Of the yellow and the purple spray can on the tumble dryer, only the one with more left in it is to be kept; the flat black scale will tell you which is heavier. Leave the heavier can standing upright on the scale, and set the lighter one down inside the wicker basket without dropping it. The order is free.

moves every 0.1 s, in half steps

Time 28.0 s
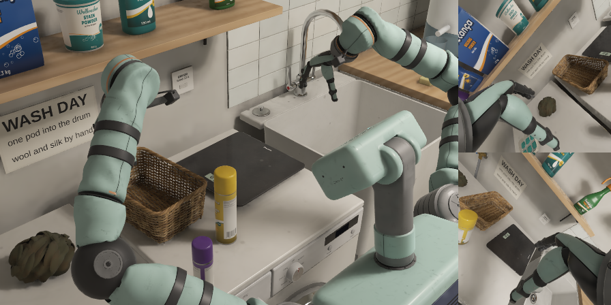C532 R549641542500600500433500575081t513490603i518589604m503590605e631632521 L444633466500600500567500426081t513510603i518411604m503410605e453634389

R501498499 L501498499
R494504489
R480516475497500503500
R465530459494498506500 L501496496
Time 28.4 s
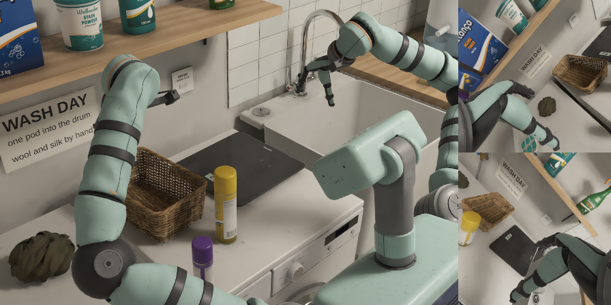C532 R546644539499600498433500574081t513490603i518589604m503590605e630632522 L445633466500600500567500426081t513510603i518411604m503410605e453634390

R452540446493496507500
R448544439490496510500
R449546435486494511500
R448546434483494514500
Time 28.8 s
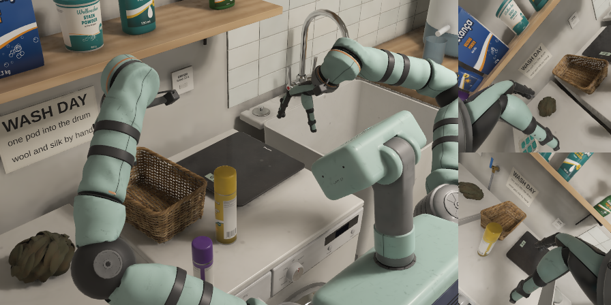C532 R534654525492599490431501572081t513490603i518589604m503590605e625634525 L444633466500600500567500426081t513510603i518411604m503410605e453634389

R448546434482494516500
R448546434480492517500
R448546436479492518500
R446548438476492521500
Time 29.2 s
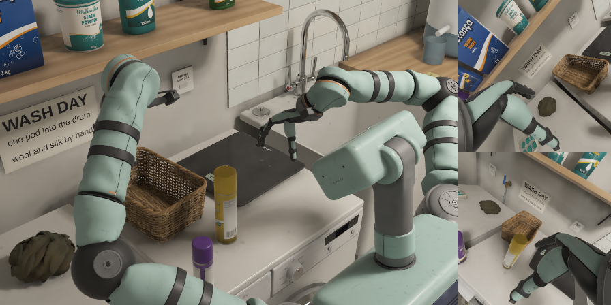C532 R522665511480595475427503568081t513490603i518589604m503590605e618638528 L444633466500600500567500426081t513510603i518411604m503410605e453634389

R445552442476492521500e466532520
R445554445476490521500
R443556446475490523500
R440558452475492523500
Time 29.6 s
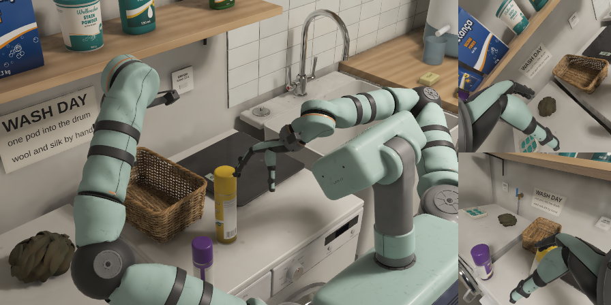C532 R508677499468584456422503562081t513490603i518589604m503590605e610646533 L444633466500600500567500426081t513510603i518411604m503410605e453634389

R439560456475490523500
R440560458475490523500
R442560462476492521500
R453552468480494517500
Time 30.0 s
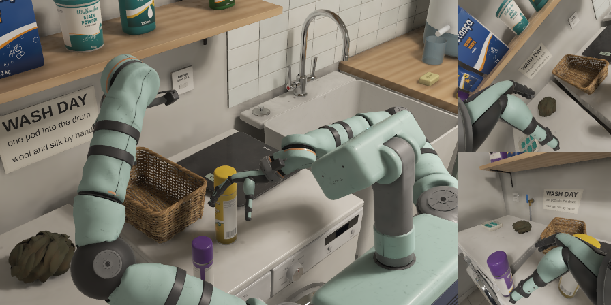C532 R495690489461569440417502556081t513490603i518589604m503590605e599661536 L444633466500600500567500426081t513510603i518411604m503410605e453634389

R469538477487496513500
R484520487494498508500
R494506494
R501500499499500501500
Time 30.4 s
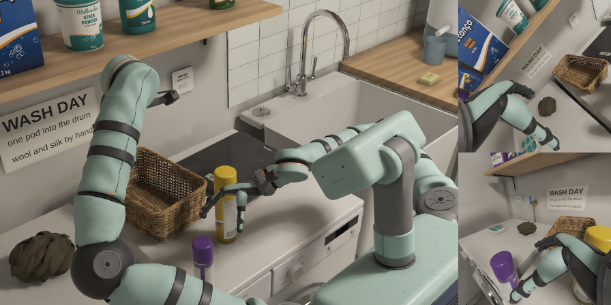C532 R491694487458565436416500555081t513490603i518589604m503590605e595669537 L444633466500600500567500426081t513510603i518411604m503410605e453634389

R503498500
hold
R494506492t500505501i500495501m500495500
R487518479
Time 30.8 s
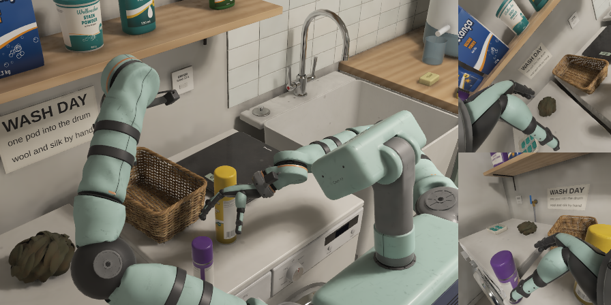C532 R490696486458564436416500555081t513492604i518586605m503587605e594670537 L444633466500600500567500426081t513510603i518411604m503410605e453634389

R480530466i500495501m500495500
R474540460t500505500i500496500m500495500
R473544456t500506501i500497501m500499500
R473542453t500520501i500488501m500494500
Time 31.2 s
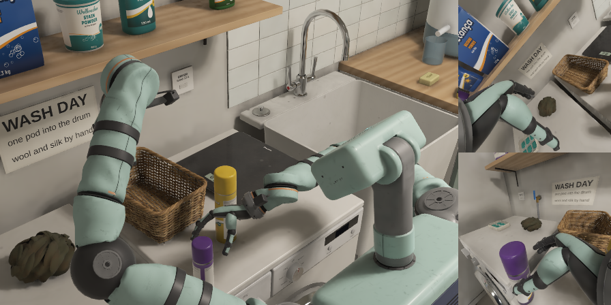C532 R484705477458564436416500555071t513499605i518581606m503583605e585678535 L444633466500600500567500426081t513510603i518411604m503410605e453634389

R477536460t500506501i500497500m500498500
R484526470t501516500i500490500m500493500
R493514482t500491499i500506499m500501500
R499504493t500490499m500501500
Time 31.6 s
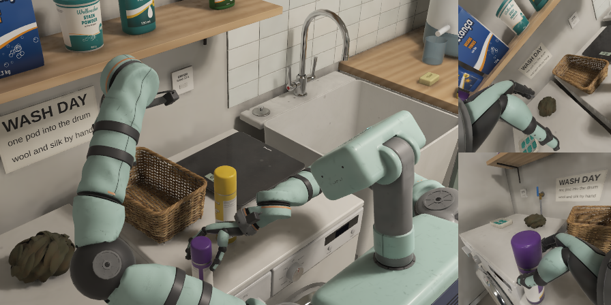C532 R481711471458564436416500555058t513507606i518576606m504579605e578684532 L444633466500600500567500426081t513510603i518411604m503410605e453634389

Ri500507499
hold
hold
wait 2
R504494499
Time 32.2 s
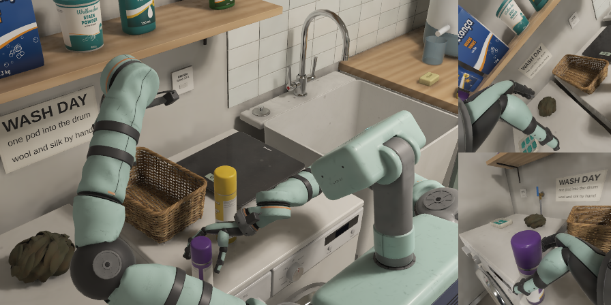C532 R481711472458564436416500555070t513498605i518581605m504580605e578684531 L444633466500600500567500426081t513510603i518411604m503410605e453634389

hold
R504496499
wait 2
Rt500502500i500496500m500497500
Rt500504500i500495500m500495500
Ri500495500m500495500
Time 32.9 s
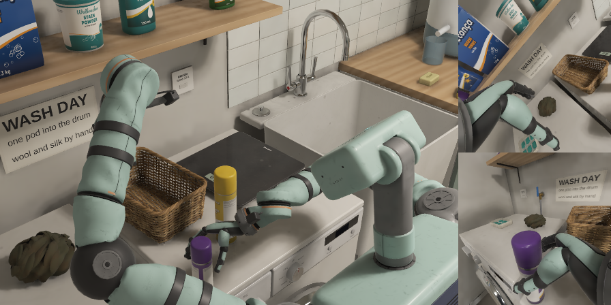C532 R481710471458564436416500555065t513500605i518577605m504578605e578684532 L444633466500600500567500426081t513510603i518411604m503410605e453634389

Rt500503500i500495500m500495500
Rt500503500i500495500m500495500
Rt500503500i500495500m500495500
Rt500503500i500495500m500495500
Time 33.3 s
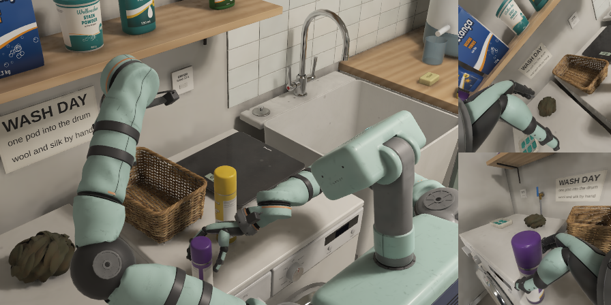C532 R481710471458564436416500555056t513504605i518572605m504572605e578684532 L444633466500600500567500426081t513510603i518411604m503410605e453634389

Rt500503500i500495500m500495500
Rt500503500i500495500m500495500
Rt500504500i500495500m500495500
Ri500495500m500495500
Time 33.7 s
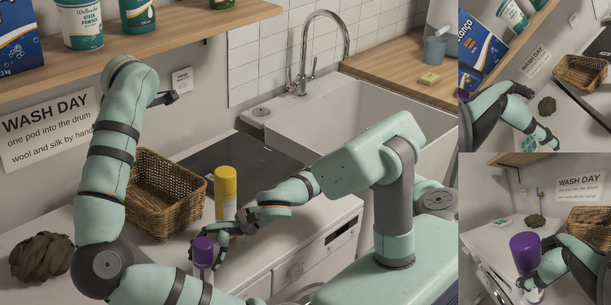C532 R481710471458564436416500555047t513507605i518566605m504566605e578684532 L444633466500600500567500426081t513510603i518411604m503410605e453634389

Rt500504500i500495500m500498500
Rt500505500i500497500
Rt500516498i500491498m500495498
Rt501526495i500485496m500492497
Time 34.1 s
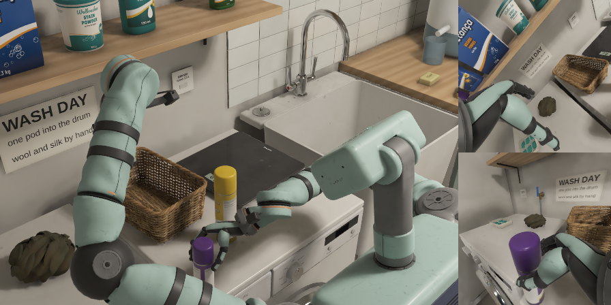C532 R481710471458564436416500555044t513508605i518564605m504565605e578684532 L444633466500600500567500426081t513510603i518411604m503410605e453634389

Rt502528494i499483496m500491497
R506492500500502500500t502529494i499481496m500489498
R518476507500504500500
R534462520501506501500
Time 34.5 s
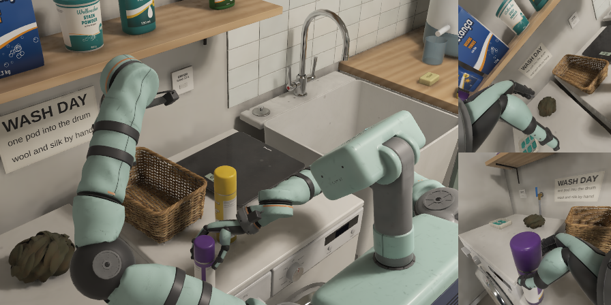C532 R482709472457564436417500556042t513510605i517563605m503564605e580683532 L444633466500600500567500426081t513510603i518411604m503410605e453634389

R559460537501508501500i500481495
R579464554500512500500
R585470565500514500500
R584474572500514500500e612464512
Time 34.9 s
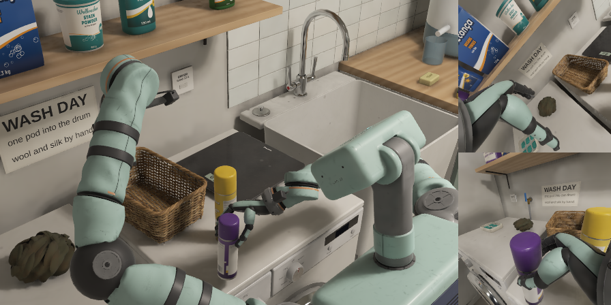C532 R497701484451564441422499563042t512509605i518563605m503564606e598677537 L444633466500600500567500426081t513510603i518411604m503410605e453634389

R578476578499516499500e613460503
R571478582499516499500e610462491
R564480586500516500500e605464483
R558482592500516500500e592462476
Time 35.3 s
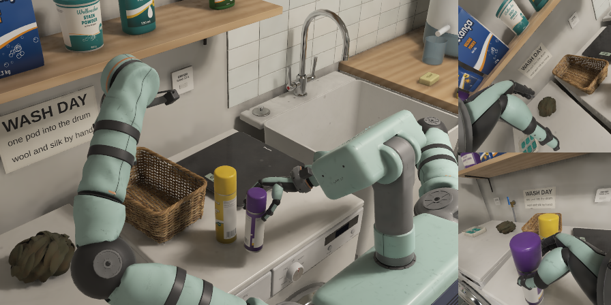C532 R513697502445564447431500572042t512509605i518563605m503564606e623668536 L444633466500600500567500426081t513510603i518411604m503410605e453634389

R548484596500516500500
R541484600500516500500
R533486603501518499500
R524488603501518499500
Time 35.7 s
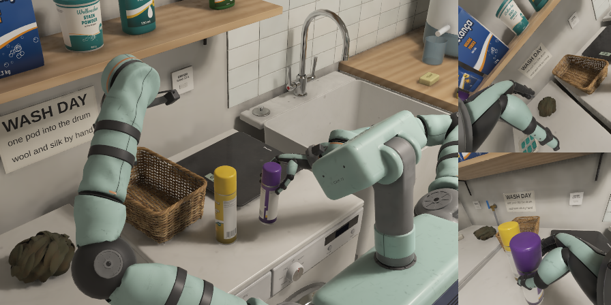C532 R522694525439564454440500580042t512509605i518563605m503564606e637661530 L445633466500600500567500426081t513510603i518411604m503410605e453634389

R514488605500518500500
R505490606501518501500
R496492606503518500500
R488494603501518499500t504529493
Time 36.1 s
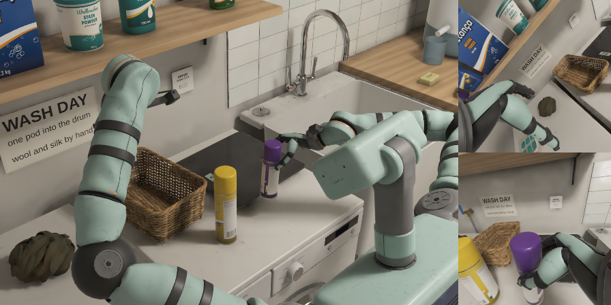C532 R523693549433564463451500587042t512509605i518563605m503564606e637661530 L445633466500600500567500426081t513510603i518411604m503410605e453634389

R478496602500518500500
R469498602500518500500
R462498598501518501500
R455502593503518500500e421520523
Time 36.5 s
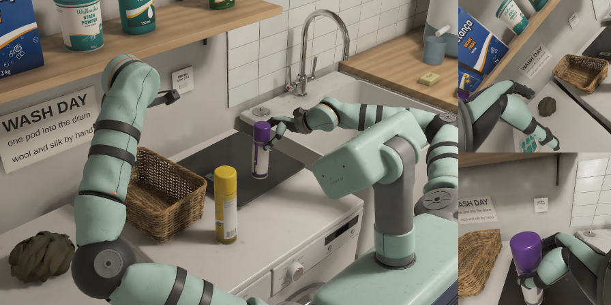C532 R517693572429564471463500593041t514509605i518563605m503564606e626666534 L445633466500600500567500426081t513510603i518411604m503410605e453634389

R448504589501518499500e411516519
R446506579500518500500
R456510555501514501500
R470512533503512500500
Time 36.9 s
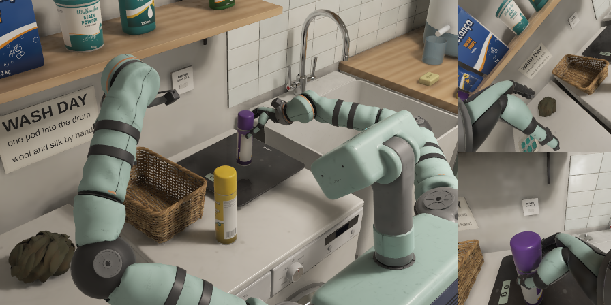C532 R507695590426564479473500596041t514509605i518563605m503564606e609669537 L444633466500600500567500426081t513510603i518411604m503410605e453634389

R484504513
hold
hold
hold
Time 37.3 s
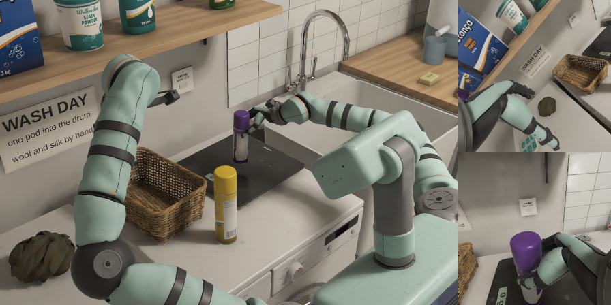C532 R505696592426564482476500597041t514509605i518563605m503564606e606670538 L445633466500600500567500426081t513510603i518411604m503410605e453634389

Rt501529494
hold
R499496496
R500496494
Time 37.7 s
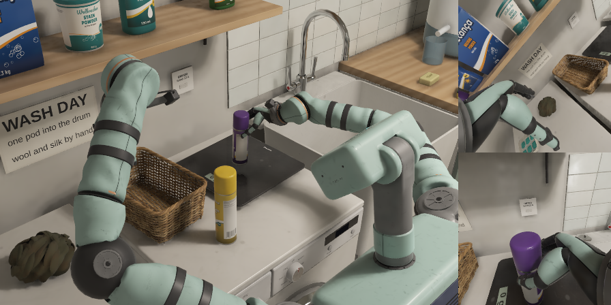C532 R504696592426564482476499597042t513509605i518563605m503564606e606670538 L444633466500600500567500426081t513510603i518411604m503410605e453634389

hold
R501496496
hold
hold
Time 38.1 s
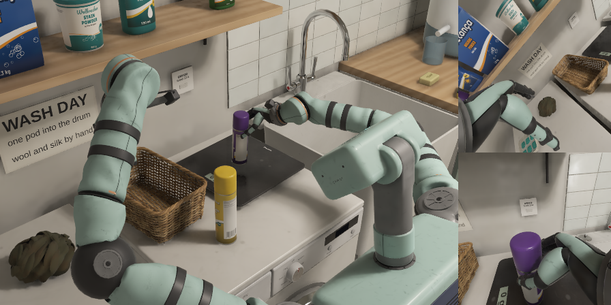C532 R504697592426564482476499597042t513509605i518563605m503564606e606670538 L444633466500600500567500426081t513510603i518411604m503410605e453634389

R500508494
R497528492500500497500
R497534494
R500526497
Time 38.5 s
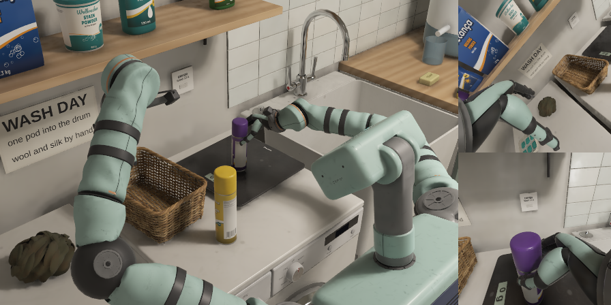C532 R504703592427565482476500597042t513509605i518563605m503564606e605672538 L444633466500600500567500426081t513510603i518411604m503410605e453634389

R501516496
hold
hold
hold
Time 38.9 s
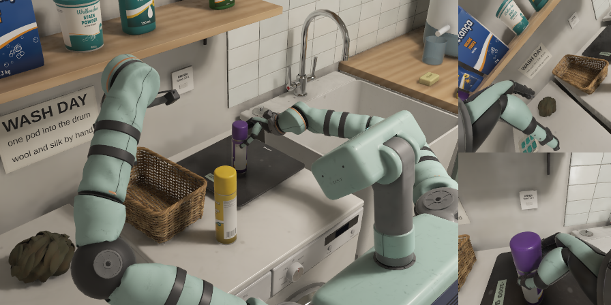C532 R504704591426565482476500597042t513509605i518563605m503564606e605673538 L445633466500600500567500426081t513510603i518411604m503410605e453634389

Rt503528494i499482495m501490497
Rt501514499i499491499m500495499
Rt499500500i500501500m499500500
Rt500499500m500501500
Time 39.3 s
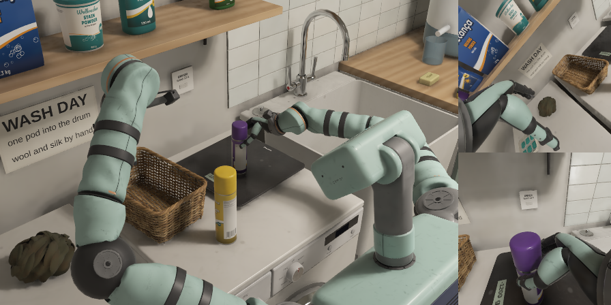C532 R503704591426565482476500597044t513507605i518564606m503564606e605673538 L444633466500600500567500426081t513510603i518411604m503410605e453634389

Rt500499500i500502500m500502500
Rt500499500i500502500m500502500
Rt500497500i500503500m500503500
Rt500494500i500509500m500509500
Rt500490500i500513500m500513500
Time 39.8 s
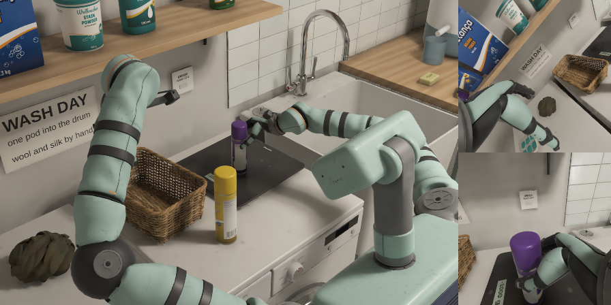C532 R504704591427565482476500597052t513504605i518569606m503569606e605673538 L444633466500600500567500426081t513510603i518411604m503410605e453634389

Rt500494500
hold
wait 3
Rt500502500i500498500m500497500
Rt500504500i500496500m500496500
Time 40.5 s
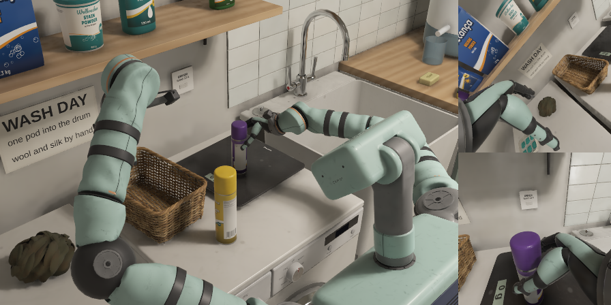C532 R504704591426565482476500597068t513499605i518579606m503579606e605673538 L444633466500600500567500426081t513510603i518411604m503410605e453634389

hold
Rt500504500i500496500m500496500
Rt499504500i500497500m500495500
Ri500496500m500495500
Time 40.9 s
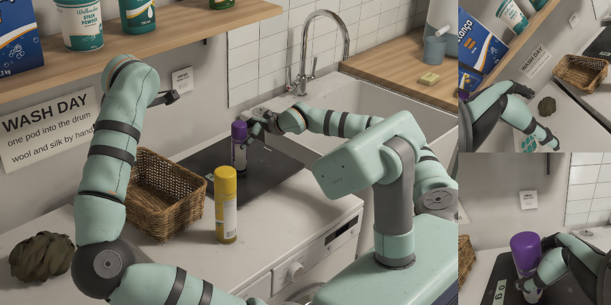C532 R504704591426565482476500597057t513504605i518574606m503573606e605673538 L444633466500600500567500426081t513510603i518411604m503410605e453634389

Rt500503500i500496500m500495500
Rt500503500i500496500m500495500
Rt500503500i500496500m500495500
Rt500503500i500496500m500494500
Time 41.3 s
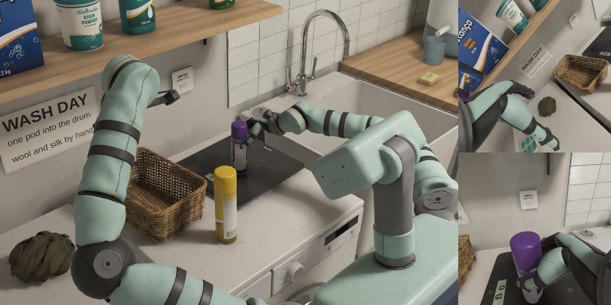C532 R504704591426565482476500597048t513507605i518569606m503567606e605673538 L444633466500600500567500426081t513510603i518411604m503410605e453634389

Rt500504500i500496500m500494500
Ri500495500m500497500
Rt500499500i500495500m500500499
Ri500494500
Rt500506500i500496499m500496499
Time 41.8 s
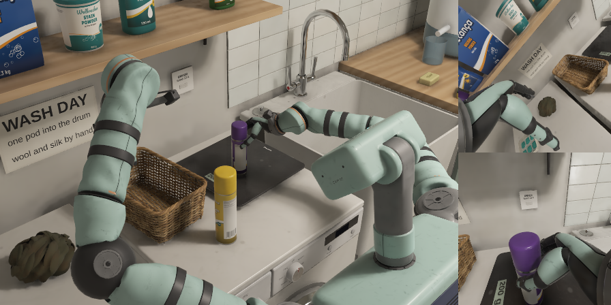C532 R504704591426565482476500597046t513506605i518563606m503565605e605673538 L444633466500600500567500426081t513510603i518411604m503410605e453634389

Rt501519498i499491498m500492499
Rt502529494i499485496m500490497
Rt502529494i499484496m501491497
R501492496t502530493i500482495m501488497
R496472493
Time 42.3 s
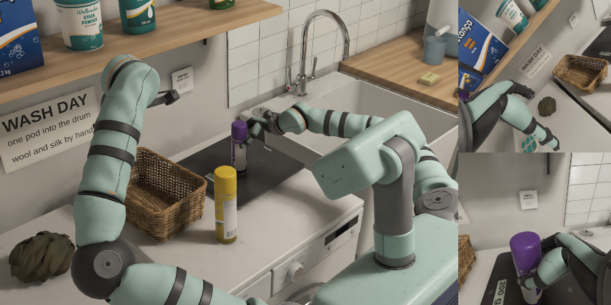C532 R503704591427565482476500597041t513509605i518563605m503563605e605673538 L444633466500600500567500426081t513510603i518411604m503410605e453634389

R489450486500498500500
R473434473500494500500t502529494
R459424462500492500500
R448426453500490500500
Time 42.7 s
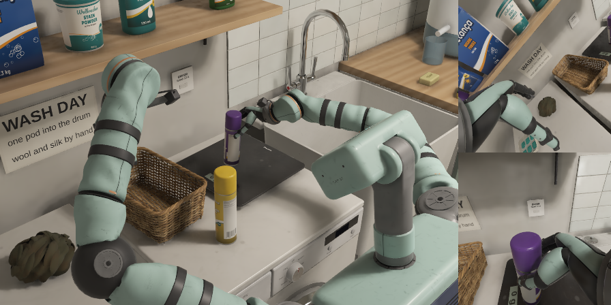C532 R498692586427565479473500596041t512509605i518563605m504563605e602667537 L445633466500600500567500426081t513510603i518411604m503410605e453634389

R442432448501488501500
R438440444501486501500
R438446444500486500500
R435452441499486501500
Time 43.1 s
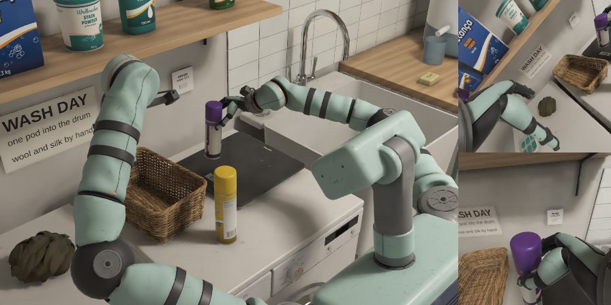C532 R484679575430566472463500593041t512509605i518563605m504563605e591662535 L444633466500600500567500426081t513510603i518411604m503410605e453634389

R433460437500486503500
R432468435501486501500
R429476435500484500500
R428488434499484501500
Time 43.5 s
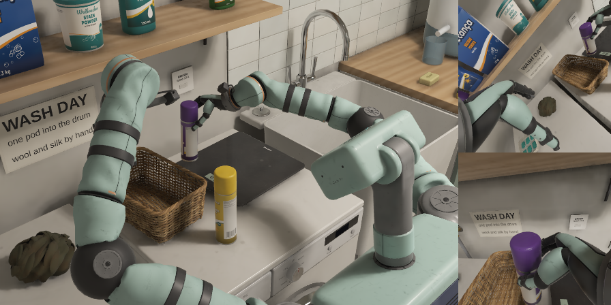C532 R468672561433565464453500588041t512509605i518563605m504563605e577659531 L444633466500600500567500426081t513510603i518411604m503410605e453634389

R429498435500484503500
R433510437501482501500
R443520444500484500500t503529494
R460524461499488501500
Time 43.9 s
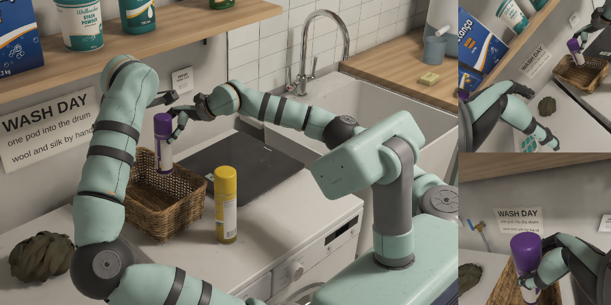C532 R452675547438565455442500581041t512509605i518563605m504563605e563661523 L444633466500600500567500426081t513510603i518411604m503410605e453634389

R480522477500492503500
R496512490501496501500
hold
hold
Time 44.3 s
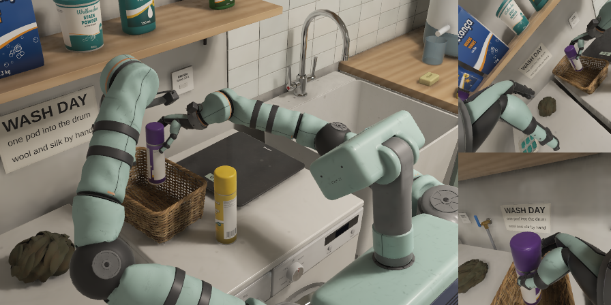C532 R449679545440565453438500579041t513509605i518563605m504563605e559663521 L444633466500600500567500426081t513510603i518411604m503410605e453634389

hold
hold
hold
R508496497
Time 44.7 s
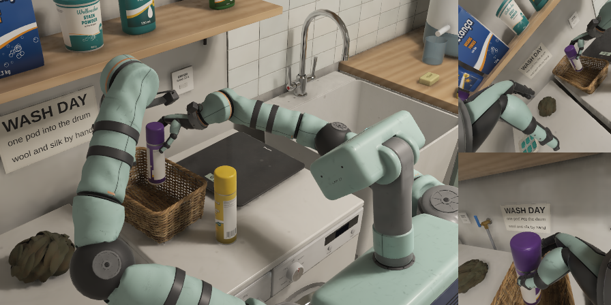C532 R449679545440565453438500579041t513509605i518563605m504563605e559663521 L444633466500600500567500426081t513510603i518411604m503410605e453634389

R510494499
hold
hold
hold
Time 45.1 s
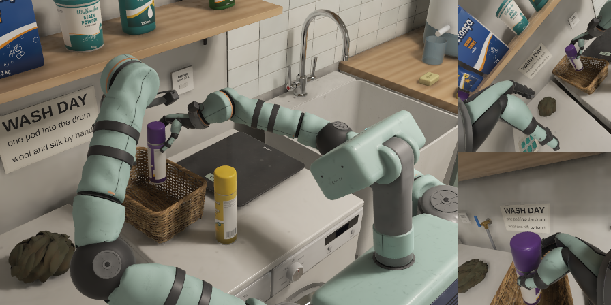C532 R450678545440565453438500579041t513509605i518563605m504563605e560663522 L444633466500600500567500426081t513510603i518411604m503410605e453634389

R504518496501500499500
R503540494501500496500
R504556496501500496500
R504566496504500496500
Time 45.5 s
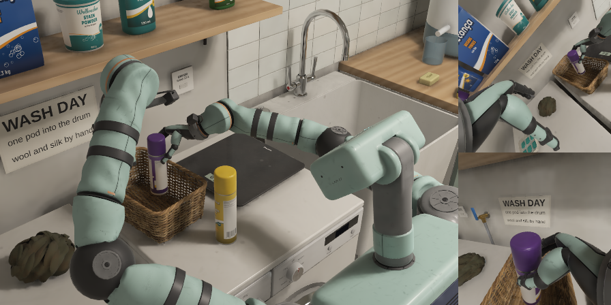C532 R449689544441567454438500579041t513509605i518563605m504562605e560667522 L444633466500600500567500426081t513510603i518411604m503410605e453634389

R504570496504500496500t504529493i499483496m500488496
R504568496
R504560496
R506550497
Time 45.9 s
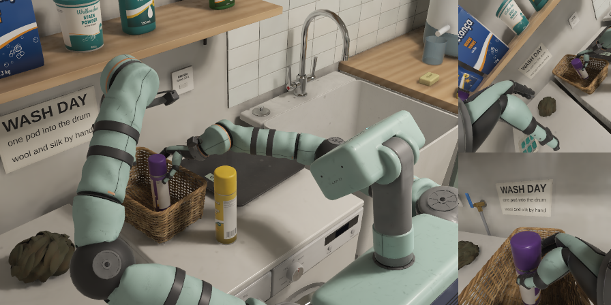C532 R449704544443568455438500579041t515509605i518563605m503562605e560675522 L444633466500600500567500426081t513510603i518411604m503410605e453634389

R504534499
R504520499
R506508497t501529494
hold
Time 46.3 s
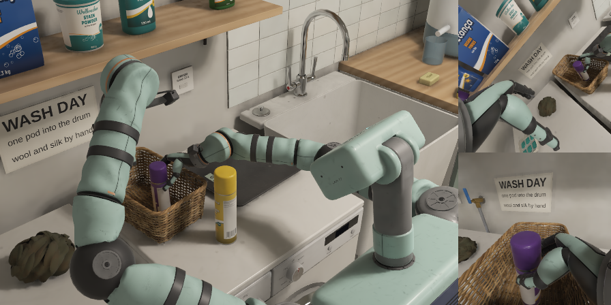C532 R449708544443568455438500579041t515509605i518563605m503562605e560678522 L444633466500600500567500426081t513510603i518411604m503410605e453634389

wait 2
Rt500522496i499486497m500491497
Rt500508499i500495499m500497499
Rt500499500i500501500m500501500
Rt500499500i500502500m500501500
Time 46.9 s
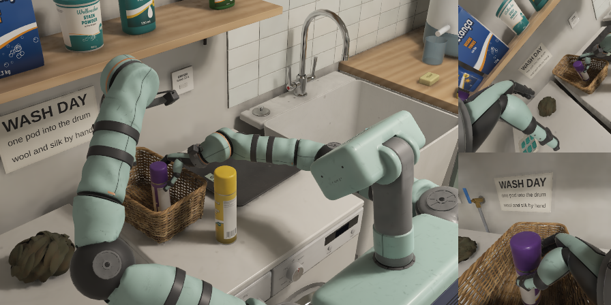C532 R449709544443568455438500579044t514507604i518564605m503563605e560678522 L444633466500600500567500426081t513510603i518411604m503410605e453634389

Rt500499500i500502500m500502500
Rt500499500i500503500m500503500
Rt500496500i500506500m500507500
Rt499492500i500511500m500512500
Rt499489500i500515500m500515500
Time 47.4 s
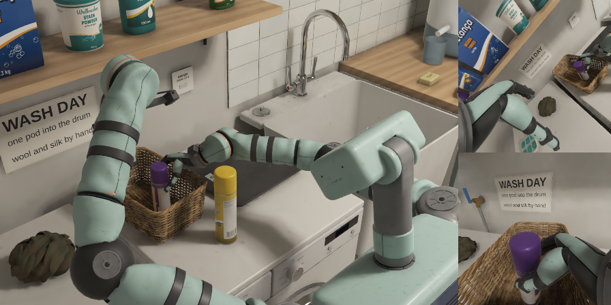C532 R449709544443568455438500579056t514503605i518571605m503570605e560678522 L444633466500600500567500426081t513510603i518411604m503410605e453634389

Rt499490500i500513500m500515500
Rt499495500i500509500
hold
R507494499
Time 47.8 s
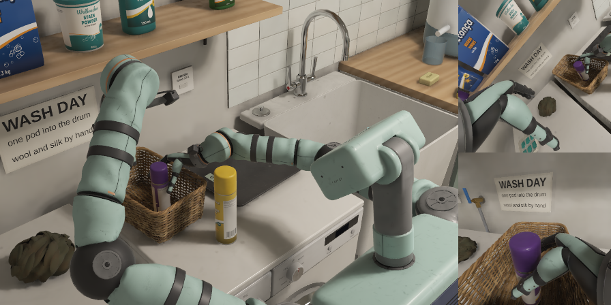C532 R449709544443568455438500579079t513493604i518585605m503585605e560678522 L444633466500600500567500426081t513510603i518411604m503410605e453634389

R518480507
R533462518
R552448527
R571440528
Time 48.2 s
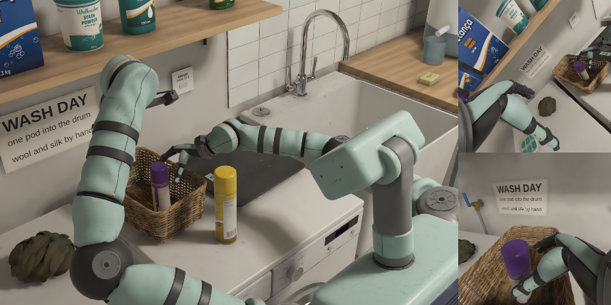C532 R455702548442569455439500579079t513494605i518585606m503585605e567675527 L444633466500600500567500426081t513510603i518411604m503410605e453634389

R585440520499502501500
R593448508
R598456498497504503500
R599460488496506504500
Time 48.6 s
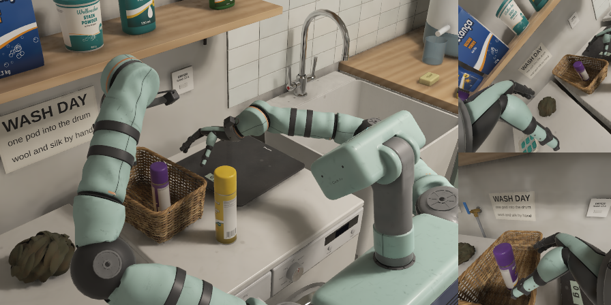C532 R475691551440567456441500581079t513494605i518585606m503585605e588668535 L444633466500600500567500426081t513510603i518411604m503410605e453634389

R600466479494508506500
R599472471494508506500
R597478462493508507500
R595484453494508508500
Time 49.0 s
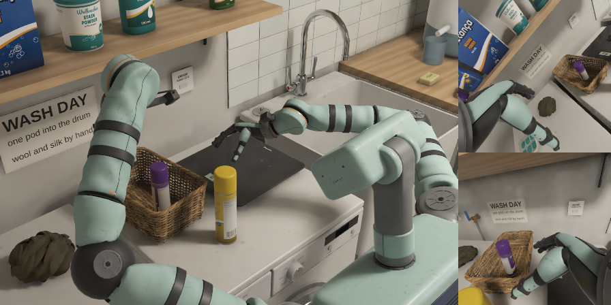C532 R496685545434562459447500585079t513494605i518585606m503585605e612663537 L444633466500600500567500426081t513510603i518411604m503410605e453634389

R586496445494508506500
R573504440
R548508446499502501500
R523512460
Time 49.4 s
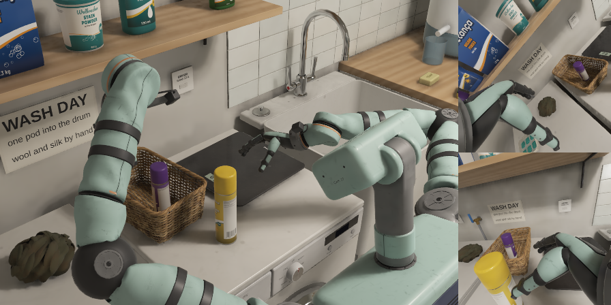C532 R511685534430559461451500587079t513494605i518585606m503585605e628662533 L445633466500600500567500426081t513510603i518411604m503410605e453634389

R507506479
hold
R501498496
hold
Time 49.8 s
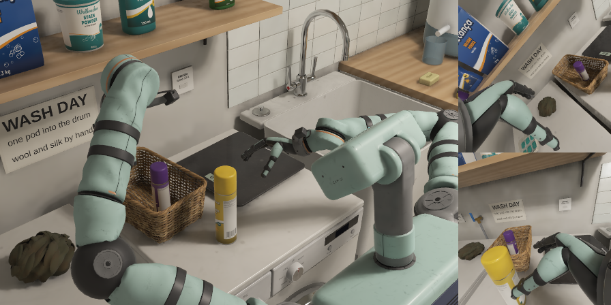C532 R512687532430559460451500587079t513494605i518585606m503585605e629662533 L444633466500600500567500426081t513510603i518411604m503410605e453634389

R499498496
R486508489
R472520480
R459528473500498500500
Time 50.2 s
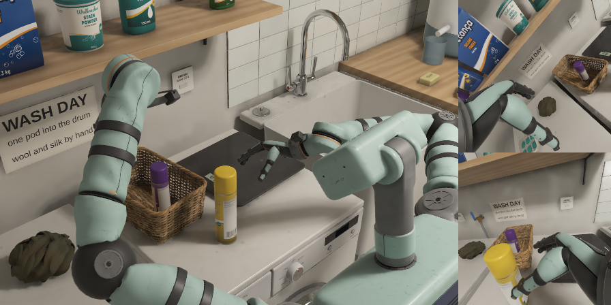C532 R509689529430559460451500587079t513494605i518585606m503585605e625665535 L445633466500600500567500426081t513510603i518411604m503410605e453634389

R450534470
R449538469
R455536469
R465528473
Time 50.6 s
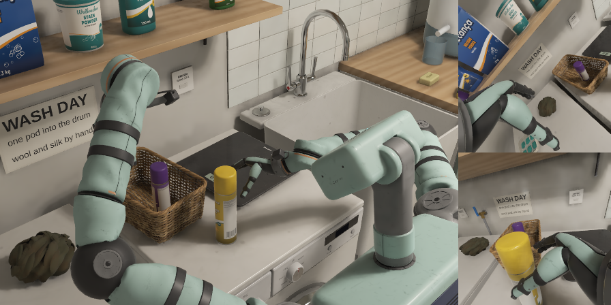C532 R498698523430559459450500586079t513494605i518585606m503585605e613673537 L444633466500600500567500426081t513510603i518411604m503410605e453634389

R473520482
R487508490
R499500496
hold
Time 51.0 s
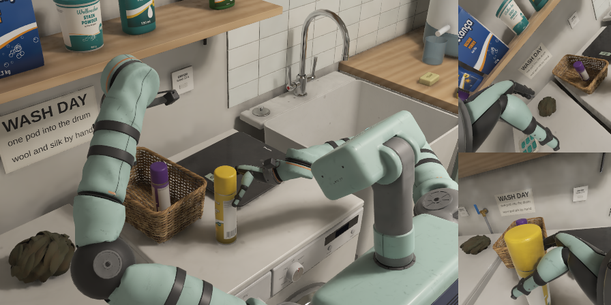C532 R494701521430559459450500587079t513494605i518585606m503585605e608676538 L444633466500600500567500426081t513510603i518411604m503410605e453634389

hold
hold
hold
R500498500
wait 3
Rt500504500i499496500m500495500
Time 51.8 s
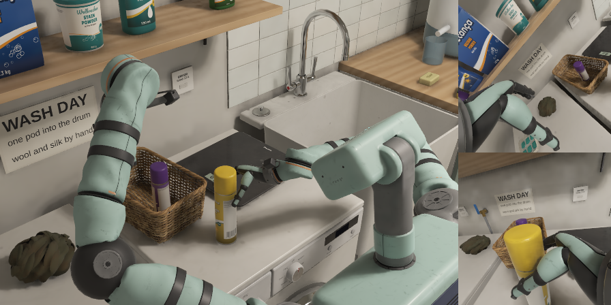C532 R494701521430559459450500587079t513494605i518585606m503585605e608676538 L444633466500600500567500426081t513510603i518411604m503410605e453634389

hold
Rt500504500i500496500m500495500
Rt500504500i500497500m500495500
Rt500504500i500497500m500495500
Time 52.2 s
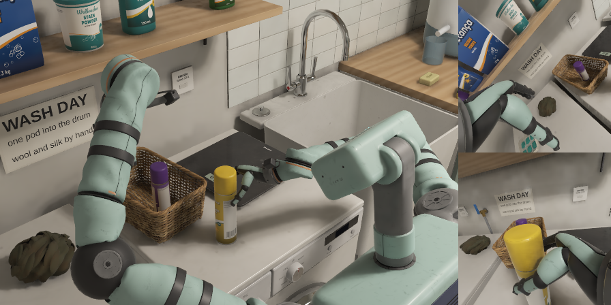C532 R494701521430559460450500587068t513499605i518580606m503579605e608676538 L444633466500600500567500426081t513510603i518411604m503410605e453634389

Rt500504500i500497500m500495500
Rt500503500i500497500m500495500
Rt500503500i500497500m500495500
Rt500503500i500497500m500495500
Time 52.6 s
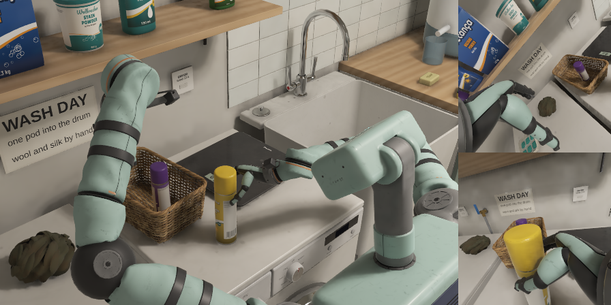C532 R494701521430559460450500587059t513503605i518576606m503573605e608676538 L444633466500600500567500426081t513510603i518411604m503410605e453634389

Rt500503500i500497500m500495500
Rt500503500i500497500m501500500
Rt500499500i500497500m500501500
Ri500497500
Ri500497500
Rt500499500i500496500
Rt500505500i500498500m500498500
Rt500516499i500491499m500494499
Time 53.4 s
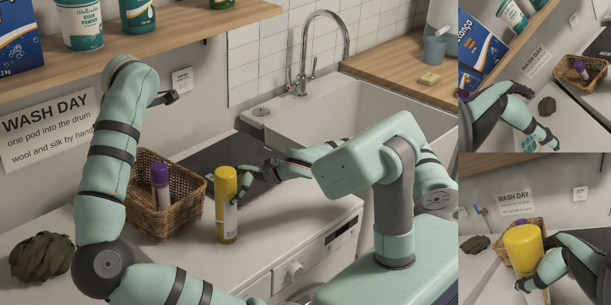C532 R494701521430559460450500587054t513504605i518570606m503572605e608676538 L444633466500600500567500426081t513510603i518411604m503410605e453634389

Rt501527497i500485498m500491498
R501486501t502527496i500483497m500491498
R503464511t502528495i499481497m501489498
R507448533500506500500t503528495
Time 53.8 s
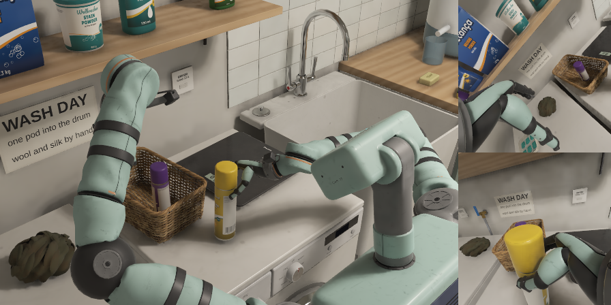C532 R494696523430559460451500587051t512507605i517569605m503570605e608674538 L444633466500600500567500426081t513510603i518411604m503410605e453634389

R514444559500512500500
R520450579501516501500m500489498
R520458590501518501500
R520464593500518500500
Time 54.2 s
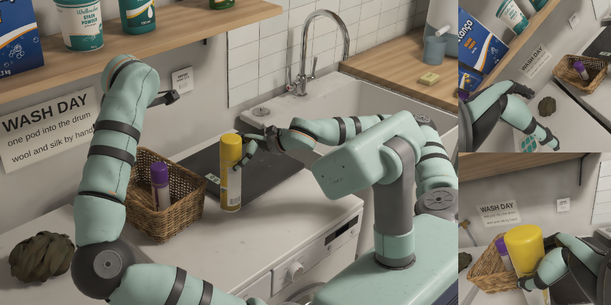C532 R497687542425559469461500592051t512506605i517569605m503570605e613667537 L444633466500600500567500426081t513510603i518411604m503410605e453634389

R519470595500520500500
R519476595501520501500
R519480595501520501500e501490499
R519486595500520500500
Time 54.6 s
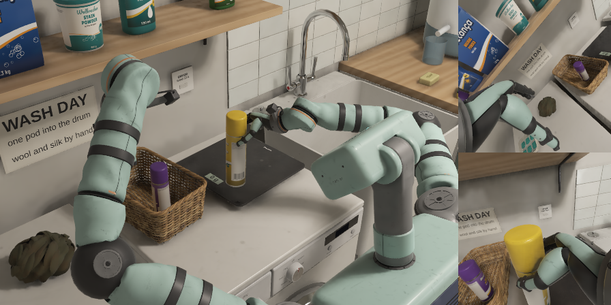C532 R501683564422559480475500597051t512506605i517569605m503570605e615665537 L444633466500600500567500426081t513510603i518411604m503410605e453634389

R517492596500520500500
R516498595501520501500
R516504592501520501500
R516510575500518500500
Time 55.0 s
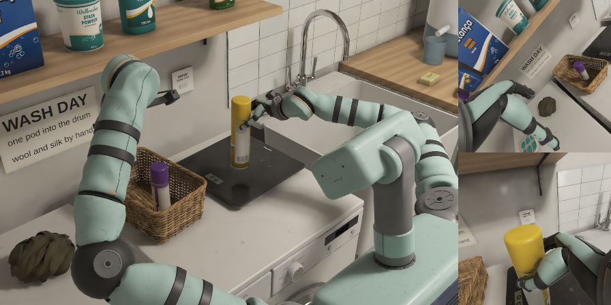C532 R505684586419558491489501599051t512506605i517569605m503570605e612665537 L444633466500600500567500426081t513510603i518411604m503410605e453634389

R510516549501512499500
R506512525
R503504506
hold
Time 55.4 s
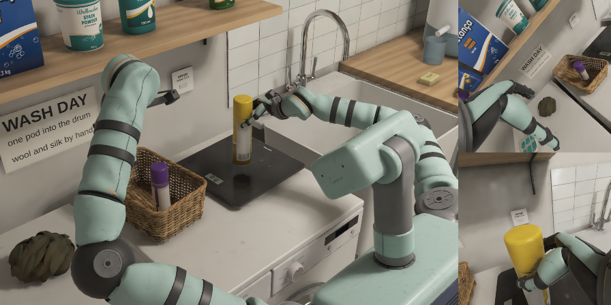C532 R506687591419559494493500600051t512506605i517569605m503570605e610667537 L444633466500600500567500426081t513510603i518411604m503410605e453634389

hold
hold
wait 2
R500494494
hold
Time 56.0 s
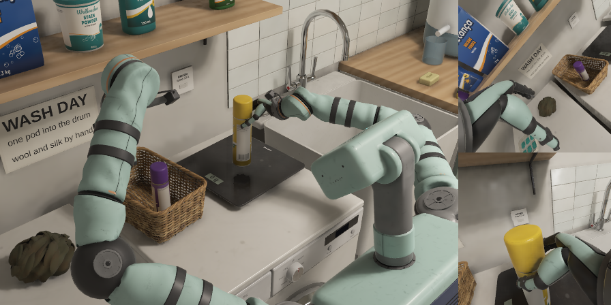C532 R505687591419559494493500600051t512506605i517569605m503570605e610667537 L444633466500600500567500426081t513510603i518411604m503410605e453634389

hold
hold
R499516496
R494536494
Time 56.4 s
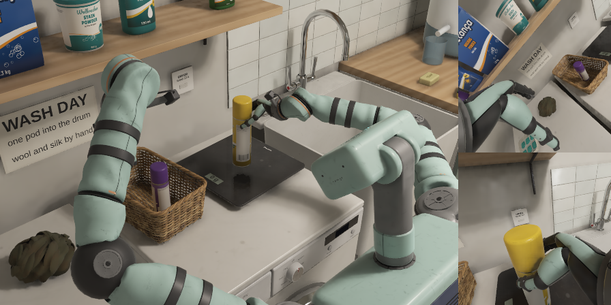C532 R505689591419559494493500600051t512506605i517569605m503570605e609668537 L445633466500600500567500426081t513510603i518411604m503410605e453634389

R497534494
R500522497
R501510496
hold
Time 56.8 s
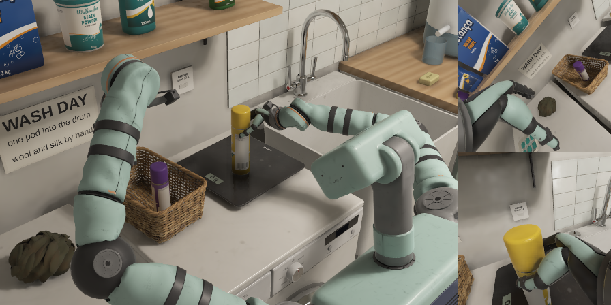C532 R504695590419559494493500600051t512507605i517569605m503570605e609671537 L444633466500600500567500426081t513510603i518411604m503410605e453634389

R501496496500502500500
hold
hold
R503498497t502522497i500486498m500492499
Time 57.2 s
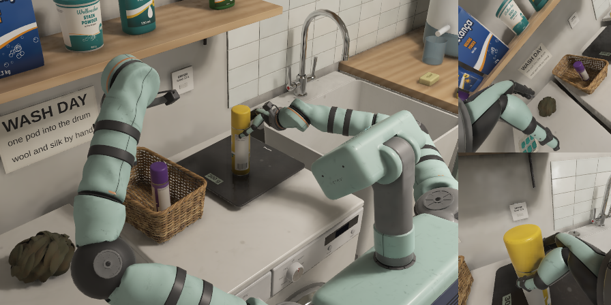C532 R504695590419559495494500600051t513506605i517569605m503570605e609671538 L444633466500600500567500426081t513510603i518411604m503410605e453634389

Rt501507500i500495500m500497500
Rt500499500i500501500m500501500
Ri500502500
Rt500499500i500502500m500502500
Rt500499500i500502500m500503500
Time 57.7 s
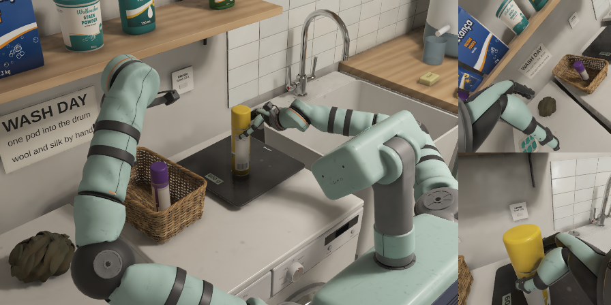C532 R504695590419559495494500600056t513503605i517571605m503572605e609671538 L444633466500600500567500426081t513510603i518411604m503410605e453634389

Rt500496500i500506500m500506500
Rt499490499i500511500m500511500
R500496497t500486498i500515499m500515500
Rt500489499i500512499m500512500
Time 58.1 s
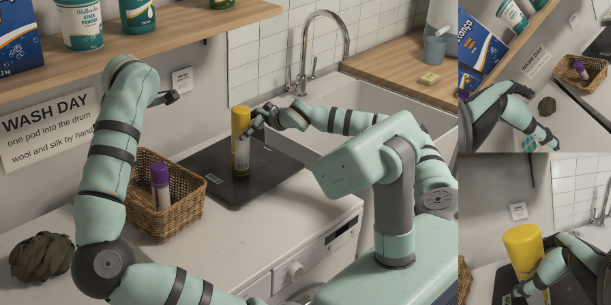C532 R504695590419559495494500600080t513492604i517585605m503585605e609671538 L444633466500600500567500426081t513510603i518411604m503410605e453634389

hold
Rt500499500
R504494499
R521482499
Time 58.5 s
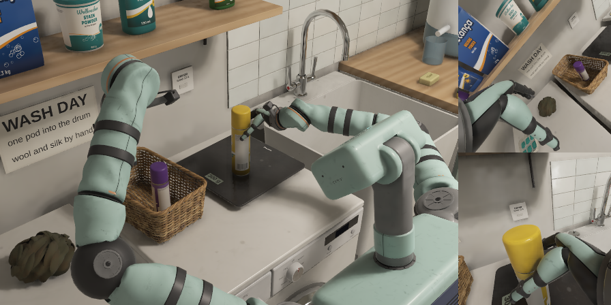C532 R505694590419559495494500600081t513489603i517588605m503589605e609671538 L444633466500600500567500426081t513510603i518411604m503410605e453634389

R540468500
R555448498
R561430496
R558416493
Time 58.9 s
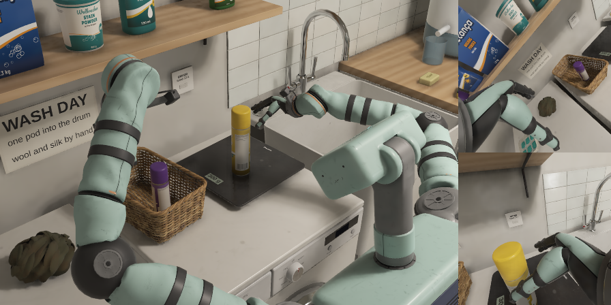C532 R517682590419559495494500600081t513490603i517588605m503589605e619665536 L445633466500600500567500426081t513510603i518411604m503410605e453634389

R552410490
R548412489
R542418489
R534436491
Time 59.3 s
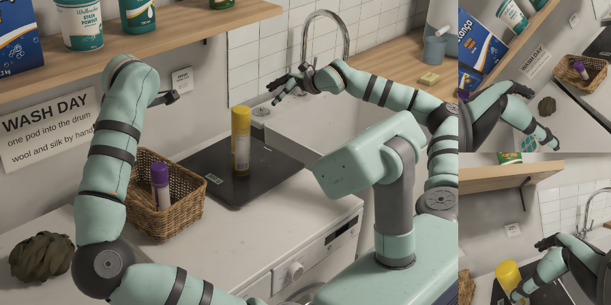C532 R527664589419559495494500600081t513490603i517588605m503589605e627657533 L445633466500600500567500426081t513510603i518411604m503410605e453634389

R524456493
R513476496
hold
R500496497
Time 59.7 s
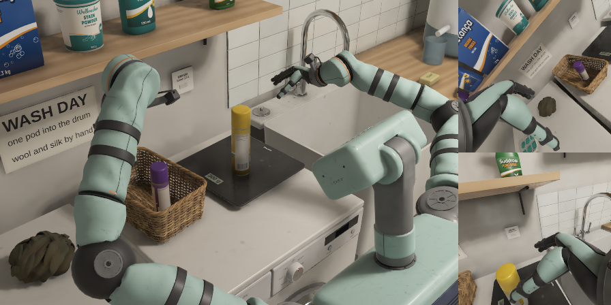C532 R529661588419559495494500600081t513490603i517588605m503589605e629655532 L445633466500600500567500426081t513510603i518411604m503410605e453634389

hold
hold
hold
hold
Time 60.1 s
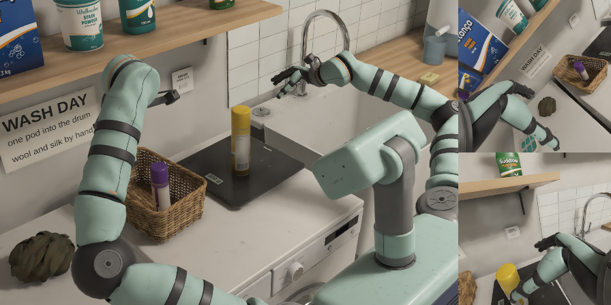C532 R529660588419559495494500600081t513490603i517588605m503589605e629655532 L445633466500600500567500426081t513510603i518411604m503410605e453634389

hold
hold
hold
hold
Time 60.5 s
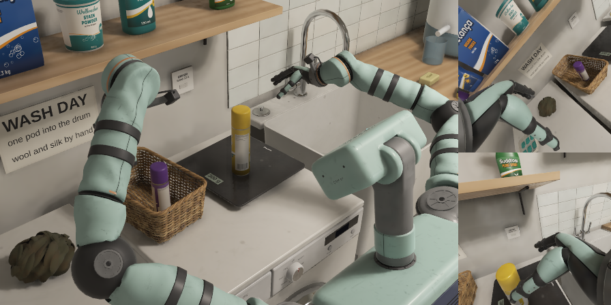C532 R529661588419559495494500600081t513490603i517588605m503589605e629655532 L445633466500600500567500426081t513510603i518411604m503410605e453634389

done
